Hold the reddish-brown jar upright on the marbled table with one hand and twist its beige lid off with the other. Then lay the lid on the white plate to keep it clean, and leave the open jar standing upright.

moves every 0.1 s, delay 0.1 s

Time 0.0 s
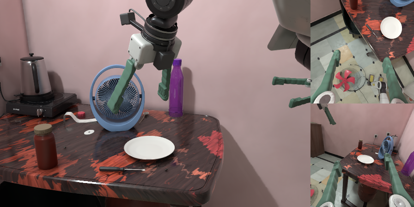C519 R610572491400507494492469595124e758586474 L490555407475590535579498561124e519461310

hold
R498501500 L497501500501500500500
R496503499 L494504501502500501500
R491508497499499499500 L486509503504500502500
R485512496498498499500 L478515504507499502500
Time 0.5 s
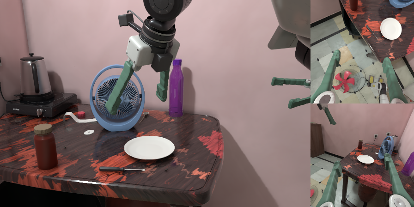C519 R609574490401507493491469595124e756587475 L488557408474589538579498561124e517465308

R479516496497497498500 L470522509509499503500
R474520495496497497500 L464528515510500503500
R471523494495496496500 L462532521509499503500
R469524494495496495500 L463535526508499503500
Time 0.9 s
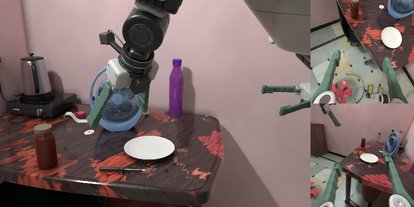C519 R598582488401510488486475596124e745594477 L473568413470582549579492561124e508480306

R469524495495496495500 L466535530506499503500
R469524494495495495500 L467533533504499502500
R471523493496496495500 L469530533502498502500
R474520494496497495500 L472525532500498501500
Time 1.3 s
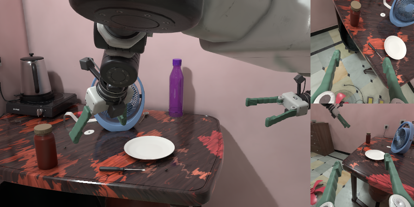C519 R585592485403516481478483596124e731599481 L459582427468578554579491561124e494499314

R477518494496497496500 L475521530498498501500
R479515495497497497500 L476517527497498501500
R480515495498497497500 L477514525497498500500e486560533
R480514496498498497500 L478511524496498500500e488547539
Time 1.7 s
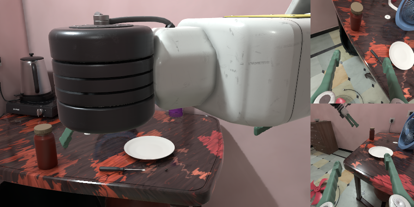C519 R576599482405519475473489596124e720601483 L449590438467580550577493563124e486525327

R479514495498498497500 L476509526494498500500e489543548
R478516494497498497500 L472507529492498500500e490540561
R475516495497498497500 L468505530491497500500e492528566
R473518492497498496500 L463501529491497501500e494512565
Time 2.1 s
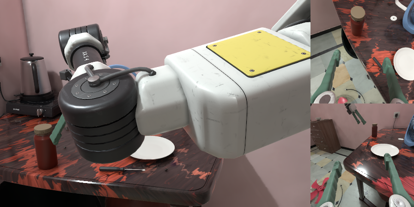C519 R566606480407522472469494595124e710602484 L437594450466585541576498565124e481540350

R471517491498498497500 L459496528493497503500e496500559
R471516491498498497500 L458493525499498503500e497491539
R472514492498498497500 L458493522504499503500e498490520
R476511491498499498500 L462497517507499503500
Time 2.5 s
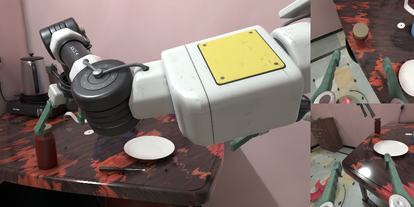C519 R554613476409525468466498594124e697603484 L420592461464585538574502567124e480538369

R480508493499499499500 L470504514506499503500
R487505495 L481507509504500502500
R492503498500500499500 L490506506
L495503501
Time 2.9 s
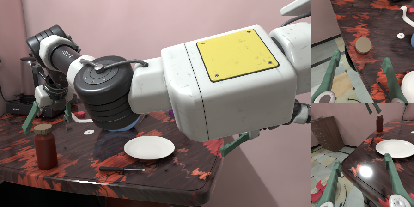C519 R547615474409526466465500594124e690602484 L412594466462583542575500567124e480539372

R499500500 L498501500501499501500
R500500500
hold
hold
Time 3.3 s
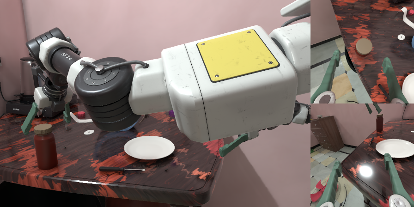C519 R547615474409526466465500594124e690602484 L411594466461582542574500567124e480539372

L498504501
L497509504
L494518509
L490526514
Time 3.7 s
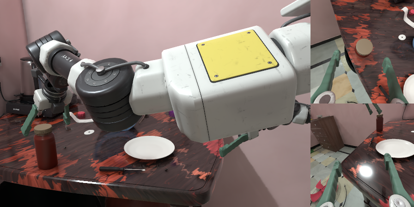C519 R547615474409526467465500594124e690602484 L410598467461582542574500567124e481540374

L488530516
L488529515500500501484
L489525513
L490520511500500501465
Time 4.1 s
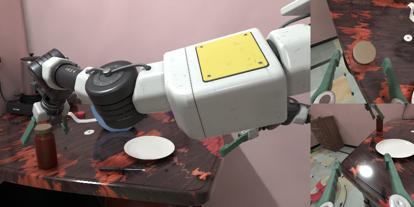C519 R547615474409526467465500594124e690602484 L405610474462582542574500567122e483543385

L493514508
L496509505500500500460
L497504502501500500460
L498502501501500500460
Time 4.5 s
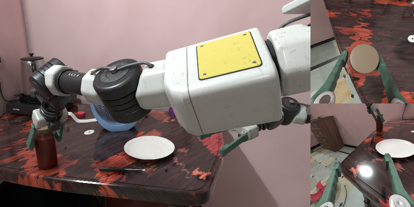C519 R547615474409526466465500594124e690602484 L403614476462582543574500567068e485543391

L500501501500499500460
L500501501500499500490
L500501501500500500490
L500501500500500500490
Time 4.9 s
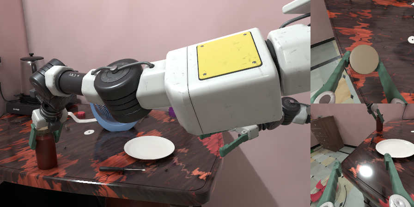C519 R547615474409526466465500594124e690602484 L402614476461582542574500567065e485543391

hold
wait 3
L500497500
L501492500500501500500
L506483500500502500500
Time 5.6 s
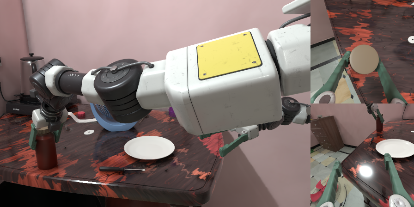C519 R547615474409526466465500594124e690602484 L403614476461582542574500567065e485543390

L514478499500503500500
L527480497500505500500e495506473
L538485497500507500500
L547490497500507499500
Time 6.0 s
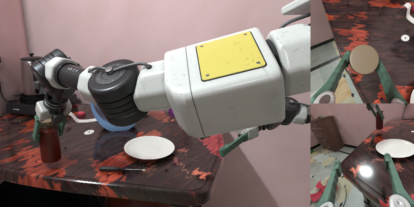C519 R547615474409526466465500594124e690602484 L411606476463582544578501563065e483545380

L553493497500508499500
L558495497500508499500
L560497496500508499500
L560499496500507499500
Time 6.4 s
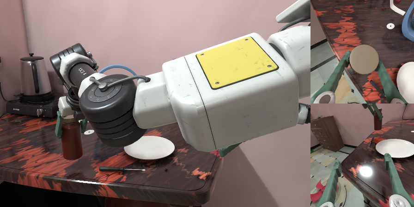C519 R547615474409526466465500594124e690602484 L433603474468582548584501555065e482548367

L560500496500507499500
L560500497500508499500
L560500496500508499500
L560500497500507499500
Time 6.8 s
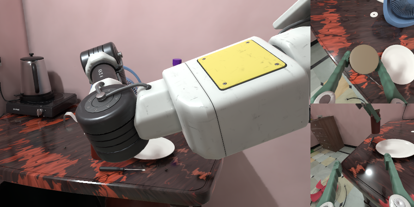C519 R547615474409526466465500594124e690602484 L459603473473581551589501546065e483549360

L560500497499507499500
L561501497499507499500e499497504
L561502497500507499500e497491504
L560502497500507499500e496489507
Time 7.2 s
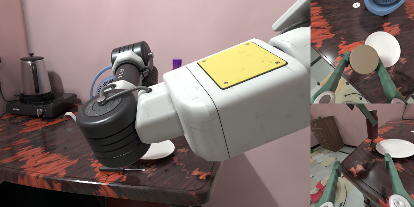C519 R547615474409526466465500594124e690602484 L484603471478581553593501537065e483549361

L560503496500508499500e497488513
L559504497499508499500e495486518
L558506497499508499500e497490523
L552509497499508499500e499495522
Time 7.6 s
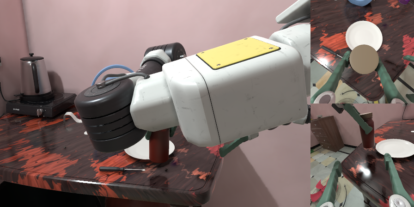C519 R547615474409526466465500594124e690602484 L509604470484581556596501527065e481544368

L545513497500507499500e503503519
L532517498500506499500e504510510
L519521498500504499500e505514501
L509518499e504511496
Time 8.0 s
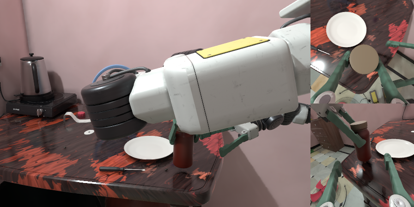C519 R547615474409526466465500594124e690603484 L526611469490582556598500518065e483547373

L503512500500501500500
L501506500
hold
hold
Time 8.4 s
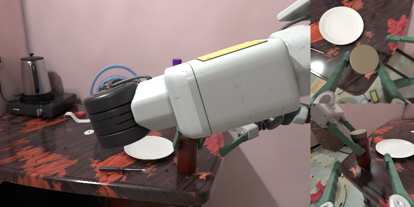C519 R547615474409526466465500594124e690602484 L527614469490582557599500516065e483549372

L500500500500500500500
hold
hold
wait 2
L499500500500500500522
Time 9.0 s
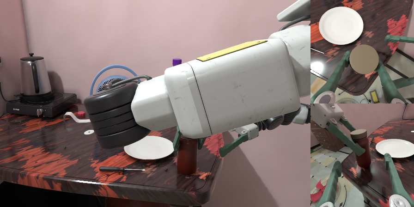C519 R547615474409526466465500594124e690602484 L527614469490582557599500516065e483549372

hold
hold
hold
hold
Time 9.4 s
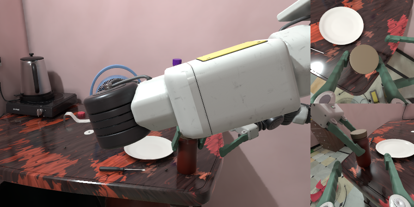C519 R547615474409526466465500594124e690602484 L527614469490582557599500516087e483549372

hold
L501500500499500500515
L501498499497501500500
L501494499492503500500
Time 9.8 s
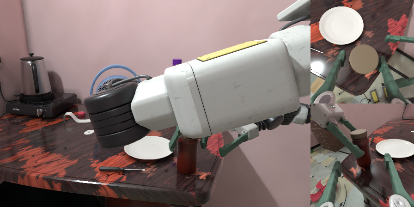C519 R547615474409526466465500594124e690602484 L527614469491583556599500516102e483549374

L500487499486506500500
L500484499482509502500e500465546
L500486498481512503500e499455542
L500487498482514503500e502451538
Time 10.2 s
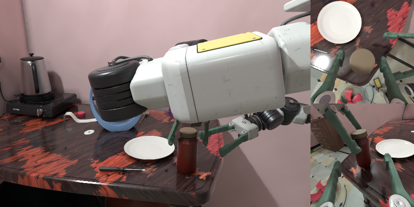C519 R547615474409526466465500594124e690602484 L527609468495593537600505503102e483536389

L500488497483515502500e505453533
R496501499 L500487497481522503500e508452533
R491502497 L500485497479532503500e514449536
R483505494 L500484499482539502500e516448533
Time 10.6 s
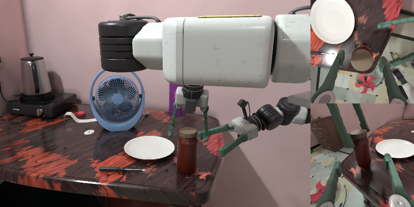C519 R545616473409526466465500594124e688602483 L528603467498599511595505468102e486515403

R474507491e476499494 L500485500488542501493e516447522
R468510487 L500488498494544501500e515448511
R465506488500501500484 L499488500498546500484e514453505
R471510488 L500494498499546500500e509470501
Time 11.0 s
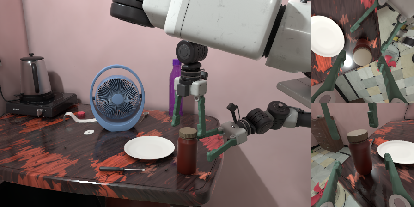C519 R533619469409526466465500594124e677601480 L527598467500600500556500417087e492494409

R476507491500500500465 L500496500500546500495e505485500
R482505495 L500498500500543500500e503492500
R489504496500500500460 L500500500500538500500
R494503498500501500460 L500500500500528500500
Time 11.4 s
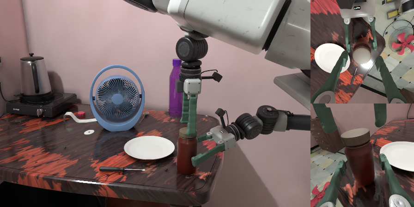C519 R525622466410526466465500594085e669600478 L527597467500600500497500400082e494489409

R497500499500501500460 L501500500500518500500
R499500499500500499460 L500500500500509500500
R500500500500500500490
R500500500500500500490
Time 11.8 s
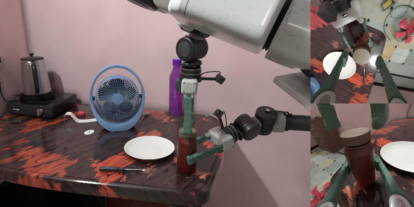C519 R524622466409526466465500594064e668600478 L527597467500600500480500402082e494489409

R500500500500500500490 L500500500500500500500
hold
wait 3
L499506501500500500497
L498511502500500500492
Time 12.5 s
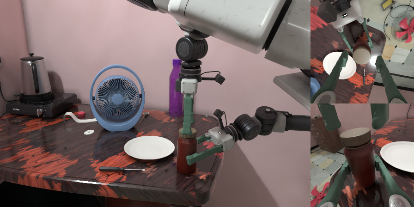C519 R524622466409526466465500594064e668600478 L527597467500600500480500402082e494489410

L498513502
L499510501500500500490
L501506500
L501502500500500500460
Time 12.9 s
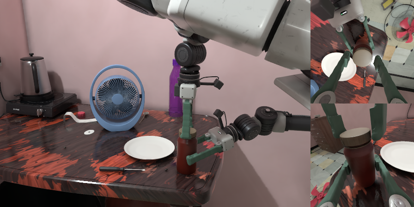C519 R524622466409526466465500594064e668600478 L527602467500600500480500402065e494492411

L500501500500498500460
L499500500500496500460
L499500501500491500490
L499500501500484500490
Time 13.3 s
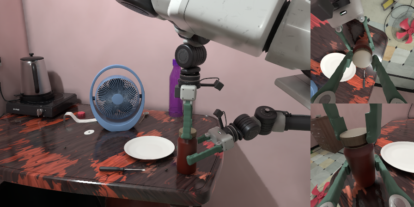C519 R524622465410526465464501593064e668599479 L527602467500600500483500401055e494492411

L500500500500474500490e499500499
L500500500501465500500
L500500500501456500500
L500500501500450500500
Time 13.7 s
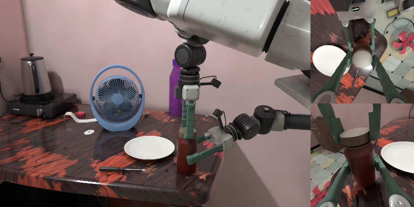C519 R524622466410526465464500593064e668599479 L527602467500600500522500403055e493494411

L500500501500449500500
L500500501501449500500e497507498
L499500500501450500500
L499500501501451500500
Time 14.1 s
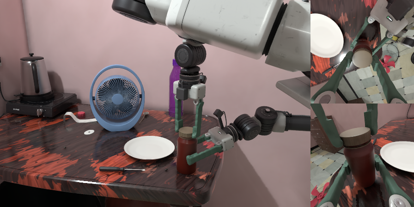C519 R524622466409526466465500594064e668599478 L527602467500600500583500444055e492497410

L499500501501451501500e498506499
L500500501501451501500
L499500501501451501500
L499500501501452501500e500504500
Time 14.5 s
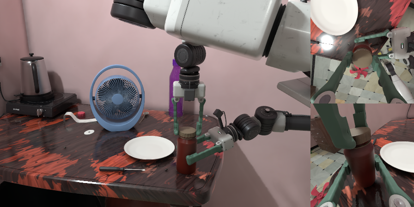C519 R524622466409526466465500594064e668599478 L527602467500600500599500511055e491500410

L499500501501452501500
L499500501500451501500
L499500501500451501500
L498500500501451501500e499504498
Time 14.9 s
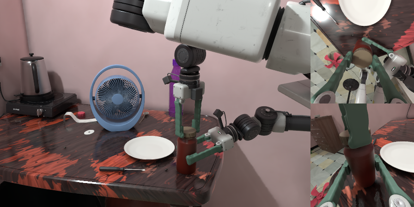C519 R524622466409526466466501594064e668600478 L527601467501600499568500574055e491503410

R501500499501500500500 L499500500501452501500
L499500500500452501500e502494501
L499501501500453501500e503491502
L499501501500453501500
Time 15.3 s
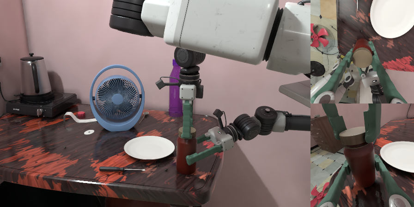C519 R523622466409526467466501594064e668600478 L527601467501600500504500600055e491502409

L498501500500452501500
L498500500500452501500
L498501500500453501500e501495501
L499501500500453501500e503492502
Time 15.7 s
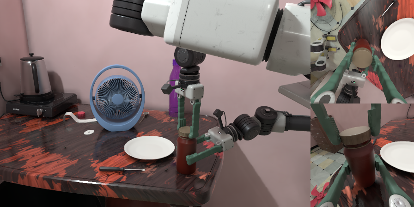C519 R523622466409526467466500594064e668600478 L527601467501600500439500579055e490503409

L499501500500452501500
L499501500500452501500e500501501
L499501500500455500500e501493500
L499501500500460500500e504483501
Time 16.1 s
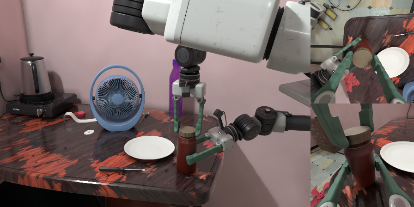C519 R524622466409526467465500594064e668600478 L527601467500600500403500522055e491501409

L499499500500468500500e506480502
L500498500500476500500e506483502
L500497499500484500500
L500497499500491500500
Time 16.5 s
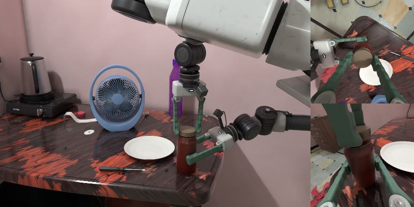C519 R524622466409526467466500594064e668600478 L527601467500600500402500479055e493495410

L499498500500496500500
hold
hold
L500497500
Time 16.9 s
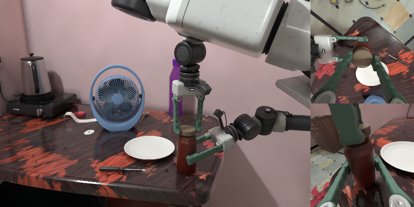C519 R524622466409526467465500594064e668600478 L527600467500600500404500474055e492495410

R500500500500500500529 L500493500500501500500
L500488500500505500500e503490499
R501500500500500500540 L499485501500511500500e504485498
R501500500500500500540 L498483503500520500500e503486497
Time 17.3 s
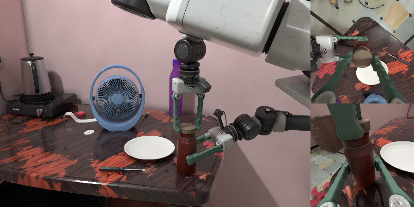C519 R524622466409526467465500594064e668600478 L527596467500600500402500479055e493491409

R500500500500500500540 L496482506501528500500e502488496
R499500500500500500540 L492481511502534501500e503485496
R500500500500500500540 L488482515503539502500e504485497
R504499502500500500540 L485484518504542503500e505486498
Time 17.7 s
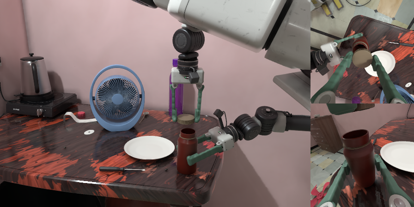C519 R524622466409526467465500594081e668600478 L524589471500600503402499521055e495485408

R508498503500500500536 L483489521504543504500
R515496505 L481494523504543505500
R522494508 L479500524504542506500
R530491512 L479505525503542507500e506497508
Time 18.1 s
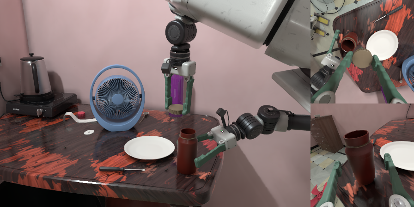C519 R529620467409526467466500594124e674601480 L516585480498600508434492574055e496482408

R535488513 L479511524501542507500e508499513
R538487514501500497500 L479517523500542507500e508503515
R539486514502500493500 L479523522499542506500e509508519
R535484513504499489500 L479530521499542506500e509511520
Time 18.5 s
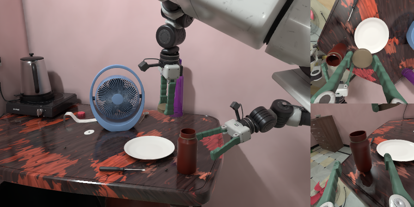C519 R544615473410529468466500594124e688601485 L507590490495599511490488599055e500484416

R530483511505499486500 L480534519498542506500
R524483509505499485500 L482539516497541504500
R521482508505499484500 L484541514495541503500
R519478507506499484500 L486543511494541502500
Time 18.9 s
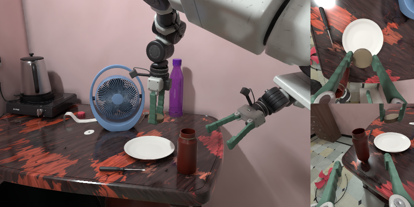C519 R556608477418548470466500594124e689593498 L499605497496599509549494587055e505492426

R517474506506499484500 L489543509494541501500
R515470506505500486500e474453539 L492540506495538500500
R512467505504500488500e479445541 L494535504496534499500e510534516
R509470504503499492500e486448535 L497528502498528499500e504532509
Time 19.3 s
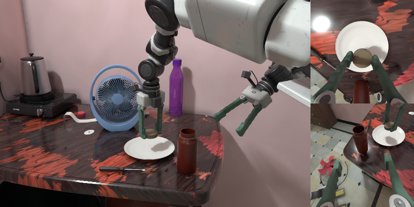C519 R563597480429566475466500594124e681575513 L495622501499600502589500546055e512505437

R505475502501499495500e493457526 L498521500499522500500e501525504
R503483501e498471517 L500513500499516500500e501515502
R502489500e500481510 L500507500500510500500e499509501
R501495500 L500503500500505500500
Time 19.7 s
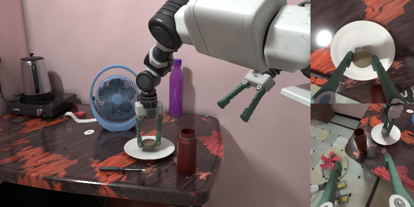C519 R565588481433571476466500594124e679561521 L494630501500600500598500519055e512513438

R500497500
hold
hold
L500503500
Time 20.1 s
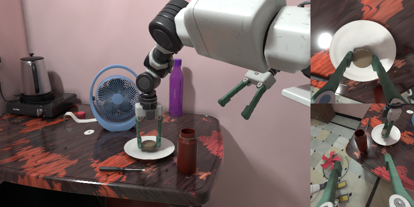C519 R566587481434571475466500594124e679561522 L494631501500600500599500516055e512513438

L500507500
L500509500e500510501
L500508501e499512500
L500506500e499510499
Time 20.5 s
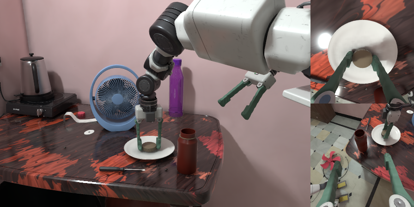C519 R566587481434571475466500594124e679561522 L494633502500600500599500516055e513516439

R500500500 L500503500e499506499
hold
L500502499
hold
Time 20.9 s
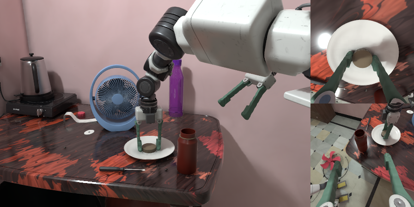C519 R566587481434571475465500594124e679561522 L494634502500600500599500516055e512518438

hold
L500502499500500500519
hold
hold
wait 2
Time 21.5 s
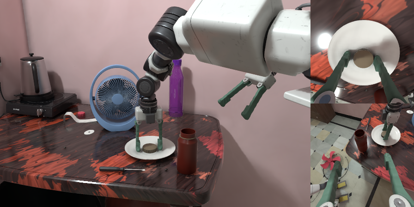C519 R566587481434571475465500594124e679561522 L494634501500600500599500516074e512518438

hold
L500499500500500500510
L500494499
L501485498e493492494
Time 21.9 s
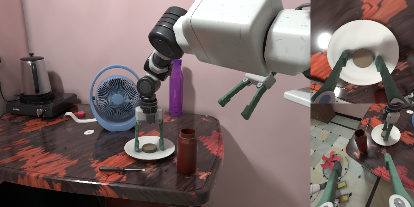C519 R566587481434571475465500594124e679561522 L494634501500600500599500516084e512518438

L503474497501500501500e487488488
L506464494503500502500e478481477
L508454491506500503500e470473468
L511450488508500504505e468473461
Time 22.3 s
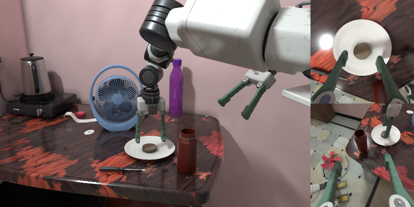C519 R566587481434571475465500594124e679561522 L497619499497600505599502516084e503510428

Re500500500 L514448486509500505500e472473460
L516450484510500505515e478473461
L519452482510500505500e482472462
L521455479510500505517
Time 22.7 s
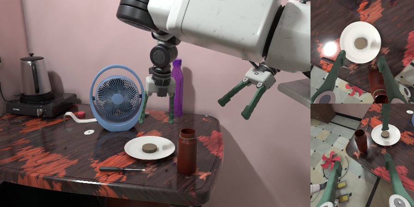C519 R566587481434570475465500594124e679561522 L503598492488597521598508517100e492498411

L525458475509500504500
L529464470507500502517
L534475466504501500500
L534492465505501498500e493493477
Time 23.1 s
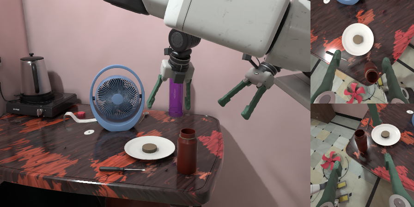C519 R566587481434570475465500594124e679561522 L515582480484593532598511518124e488490398

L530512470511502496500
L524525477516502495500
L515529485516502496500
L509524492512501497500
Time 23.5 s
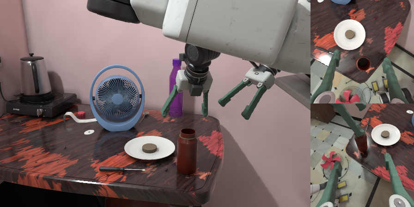C519 R566587481434571475466500594124e679561522 L525589471489585551599503517124e482499385

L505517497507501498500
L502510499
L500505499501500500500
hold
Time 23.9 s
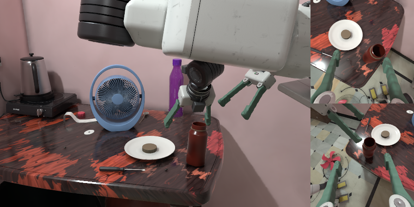C519 R566587481434571475465500594124e679561522 L526594469490582556599500516124e480506381

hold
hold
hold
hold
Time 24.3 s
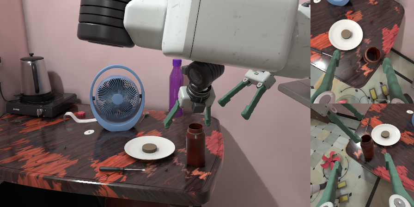C519 R566587481434571475465500594124e679561522 L526594469490582557599500516124e480506381

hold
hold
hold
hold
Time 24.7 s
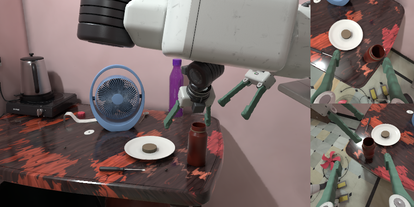C519 R566587481434571475465500594124e679561522 L526594469490582557599500516124e480506381

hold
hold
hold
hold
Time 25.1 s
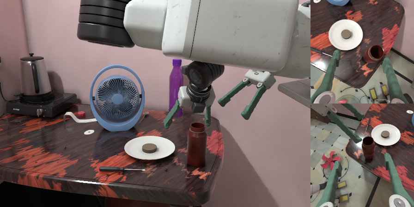C519 R566587481434571475465500594124e679561522 L526594469490582557599500516124e480506381

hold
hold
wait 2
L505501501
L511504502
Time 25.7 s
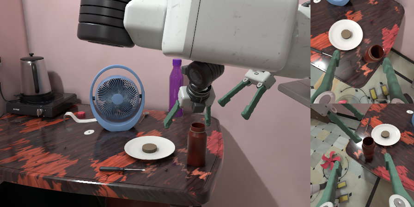C519 R566587481434571475465500594124e679561522 L527594470490582557599500516124e480506382

L520508503
L525512505e509501535
L524518509e510506536
Re499500501 L518523514e509512531
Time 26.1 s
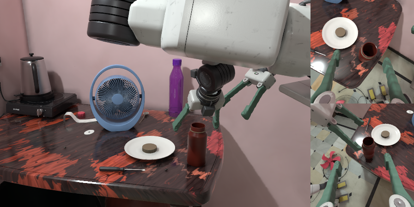C519 R566587481434571475465500594124e680560521 L536599472490582556599501517124e483507395

L509527517e506520522
L501528517500500499484e504521511
L498521517
L498520512500501500465
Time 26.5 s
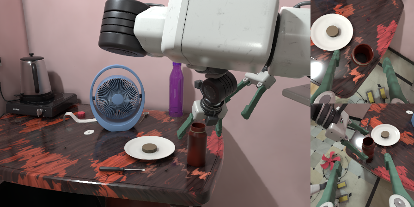C519 R566587481434571475466500594124e679561522 L538610479491582556599500517123e485515402

L499512509
L499507505501500500460
L499504503501500500460
L499502501500500500460
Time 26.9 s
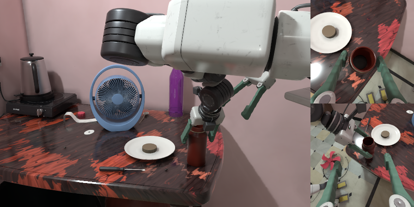C519 R566587481434571475465500594124e679561522 L538614482491582557599500516071e486518402

L500501500500500500460
L500500500500500500490
L500500500500500500490
L500500500500500500490
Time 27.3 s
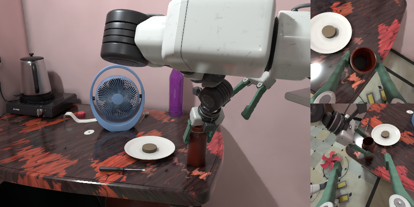C519 R566587481434571475465500594124e679561522 L537614482491582557599500516065e486519403

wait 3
L500496500
L499492500
L493484500500498500500
L486479500500497500500
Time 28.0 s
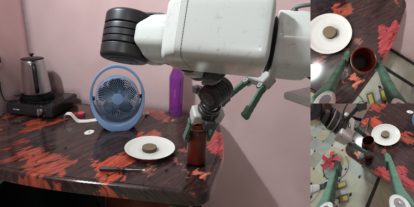C519 R566587481434571475465500594124e679561522 L536611482490582557599500517065e485516402

L472480499500495500500
L459485498500493500500e490489472
L449490498500493500500e489493465
L444493498500493500500e490497463
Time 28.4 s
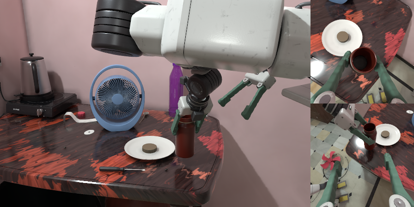C519 R566587481434571475466500594124e679561522 L521604481485582555597500525065e482512391

L441495498500493500500e490500463
L441496498501493500500e493501468
Re499500500 L442497498501493501500e495502472
L442498498500494501500e496503476
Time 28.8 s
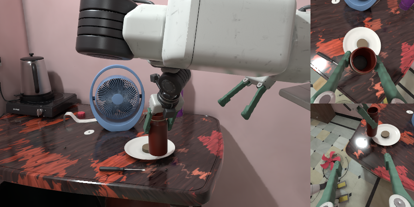C519 R566588481434571475465501594124e679561522 L496603480480582554594500535065e479512377

L441496499500494501500e497499481
L442502496500494500500
L442499498500493500500
L442499498500493500500
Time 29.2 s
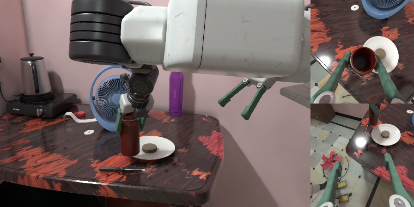C519 R566587481434571475466500594124e679561522 L471603479476582552590499543065e478513370

L442500498500494501500
L442500498501494501500e500500500
L442500498501493501500e501499507
L442500498500493501500
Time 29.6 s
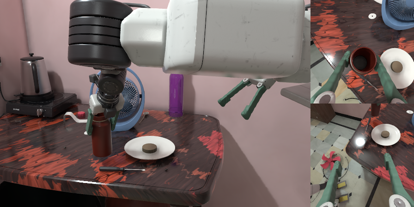C519 R566587481434571475465500594124e679560521 L446603478471582550586500551065e478513370

L443503497500493501500
L443504497500493501500
L443504498500493501500
L445506498500493500500
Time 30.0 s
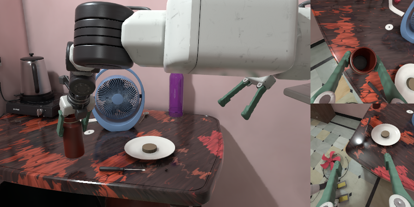C519 R566587481434571475466500594124e680560521 L421604477466582546581500559065e479516378

L452510498500493501500
L461513499500493501500
L474518499500495501500
L485520500500496501500
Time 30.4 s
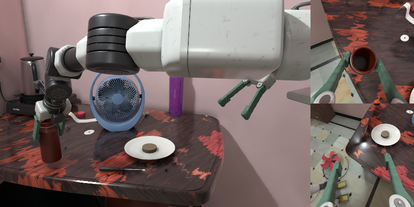C519 R566587481434571475466500594124e680560521 L404610476463582543575499566065e481522390

L494517500
L499510501
L500504500
hold
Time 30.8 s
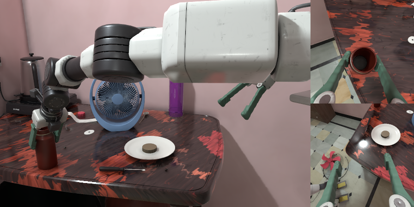C519 R566587481434571475465500594124e680560521 L403614476461582542574500567065e482525393

hold
hold
L500502500500500499524
hold
L500501500500500500500
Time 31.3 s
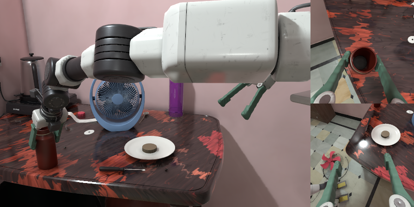C519 R566587481434571475465500594124e680560521 L403615476462582542574500567078e483526393

hold
hold
hold
L501498499500500500535
L503495498
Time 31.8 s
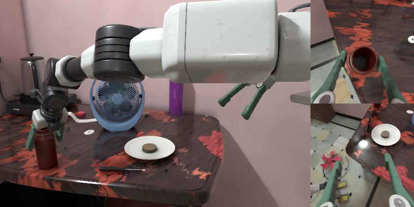C519 R566587481434571475465500594124e680560521 L403615476461582542574500567089e482525392

L505488494
L509480490
L513471485
L517464482
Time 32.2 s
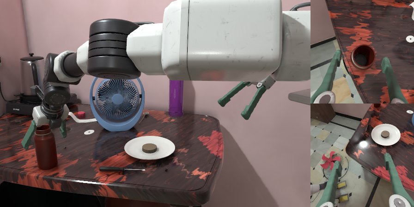C519 R566587481434571475465500594124e680560521 L406608473461582542574500567124e480519382

L518459480
L518458479
L517461481
L514467484
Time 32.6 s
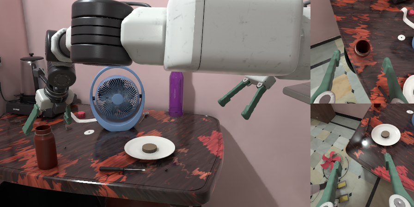C519 R566587481434570475465500594124e680560521 L413591465461581543574500567124e478511366

L510476489
L506485493
L503492497
hold
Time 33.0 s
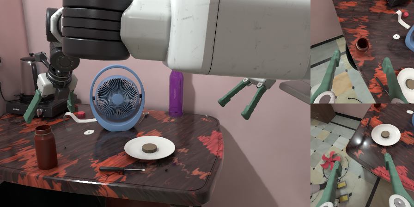C519 R566587481434571475465500594124e680560521 L417582461461582543574500567124e478509361

hold
L500500500
hold
hold
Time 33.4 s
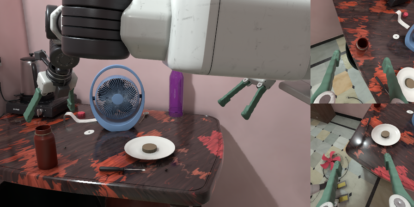C519 R566587481434571475465500594124e680560521 L417582461461582542574500567124e478509361

hold
hold
hold
hold
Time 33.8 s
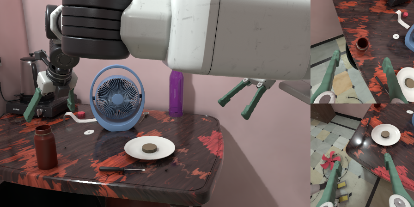C519 R566587481434571475465500594124e680560521 L417582461461582542574500567124e478509361

hold
hold
hold
hold
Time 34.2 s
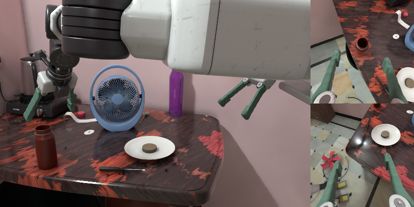C519 R566587481434571475465500594124e680560521 L417582461461582542574500567124e478509361

done
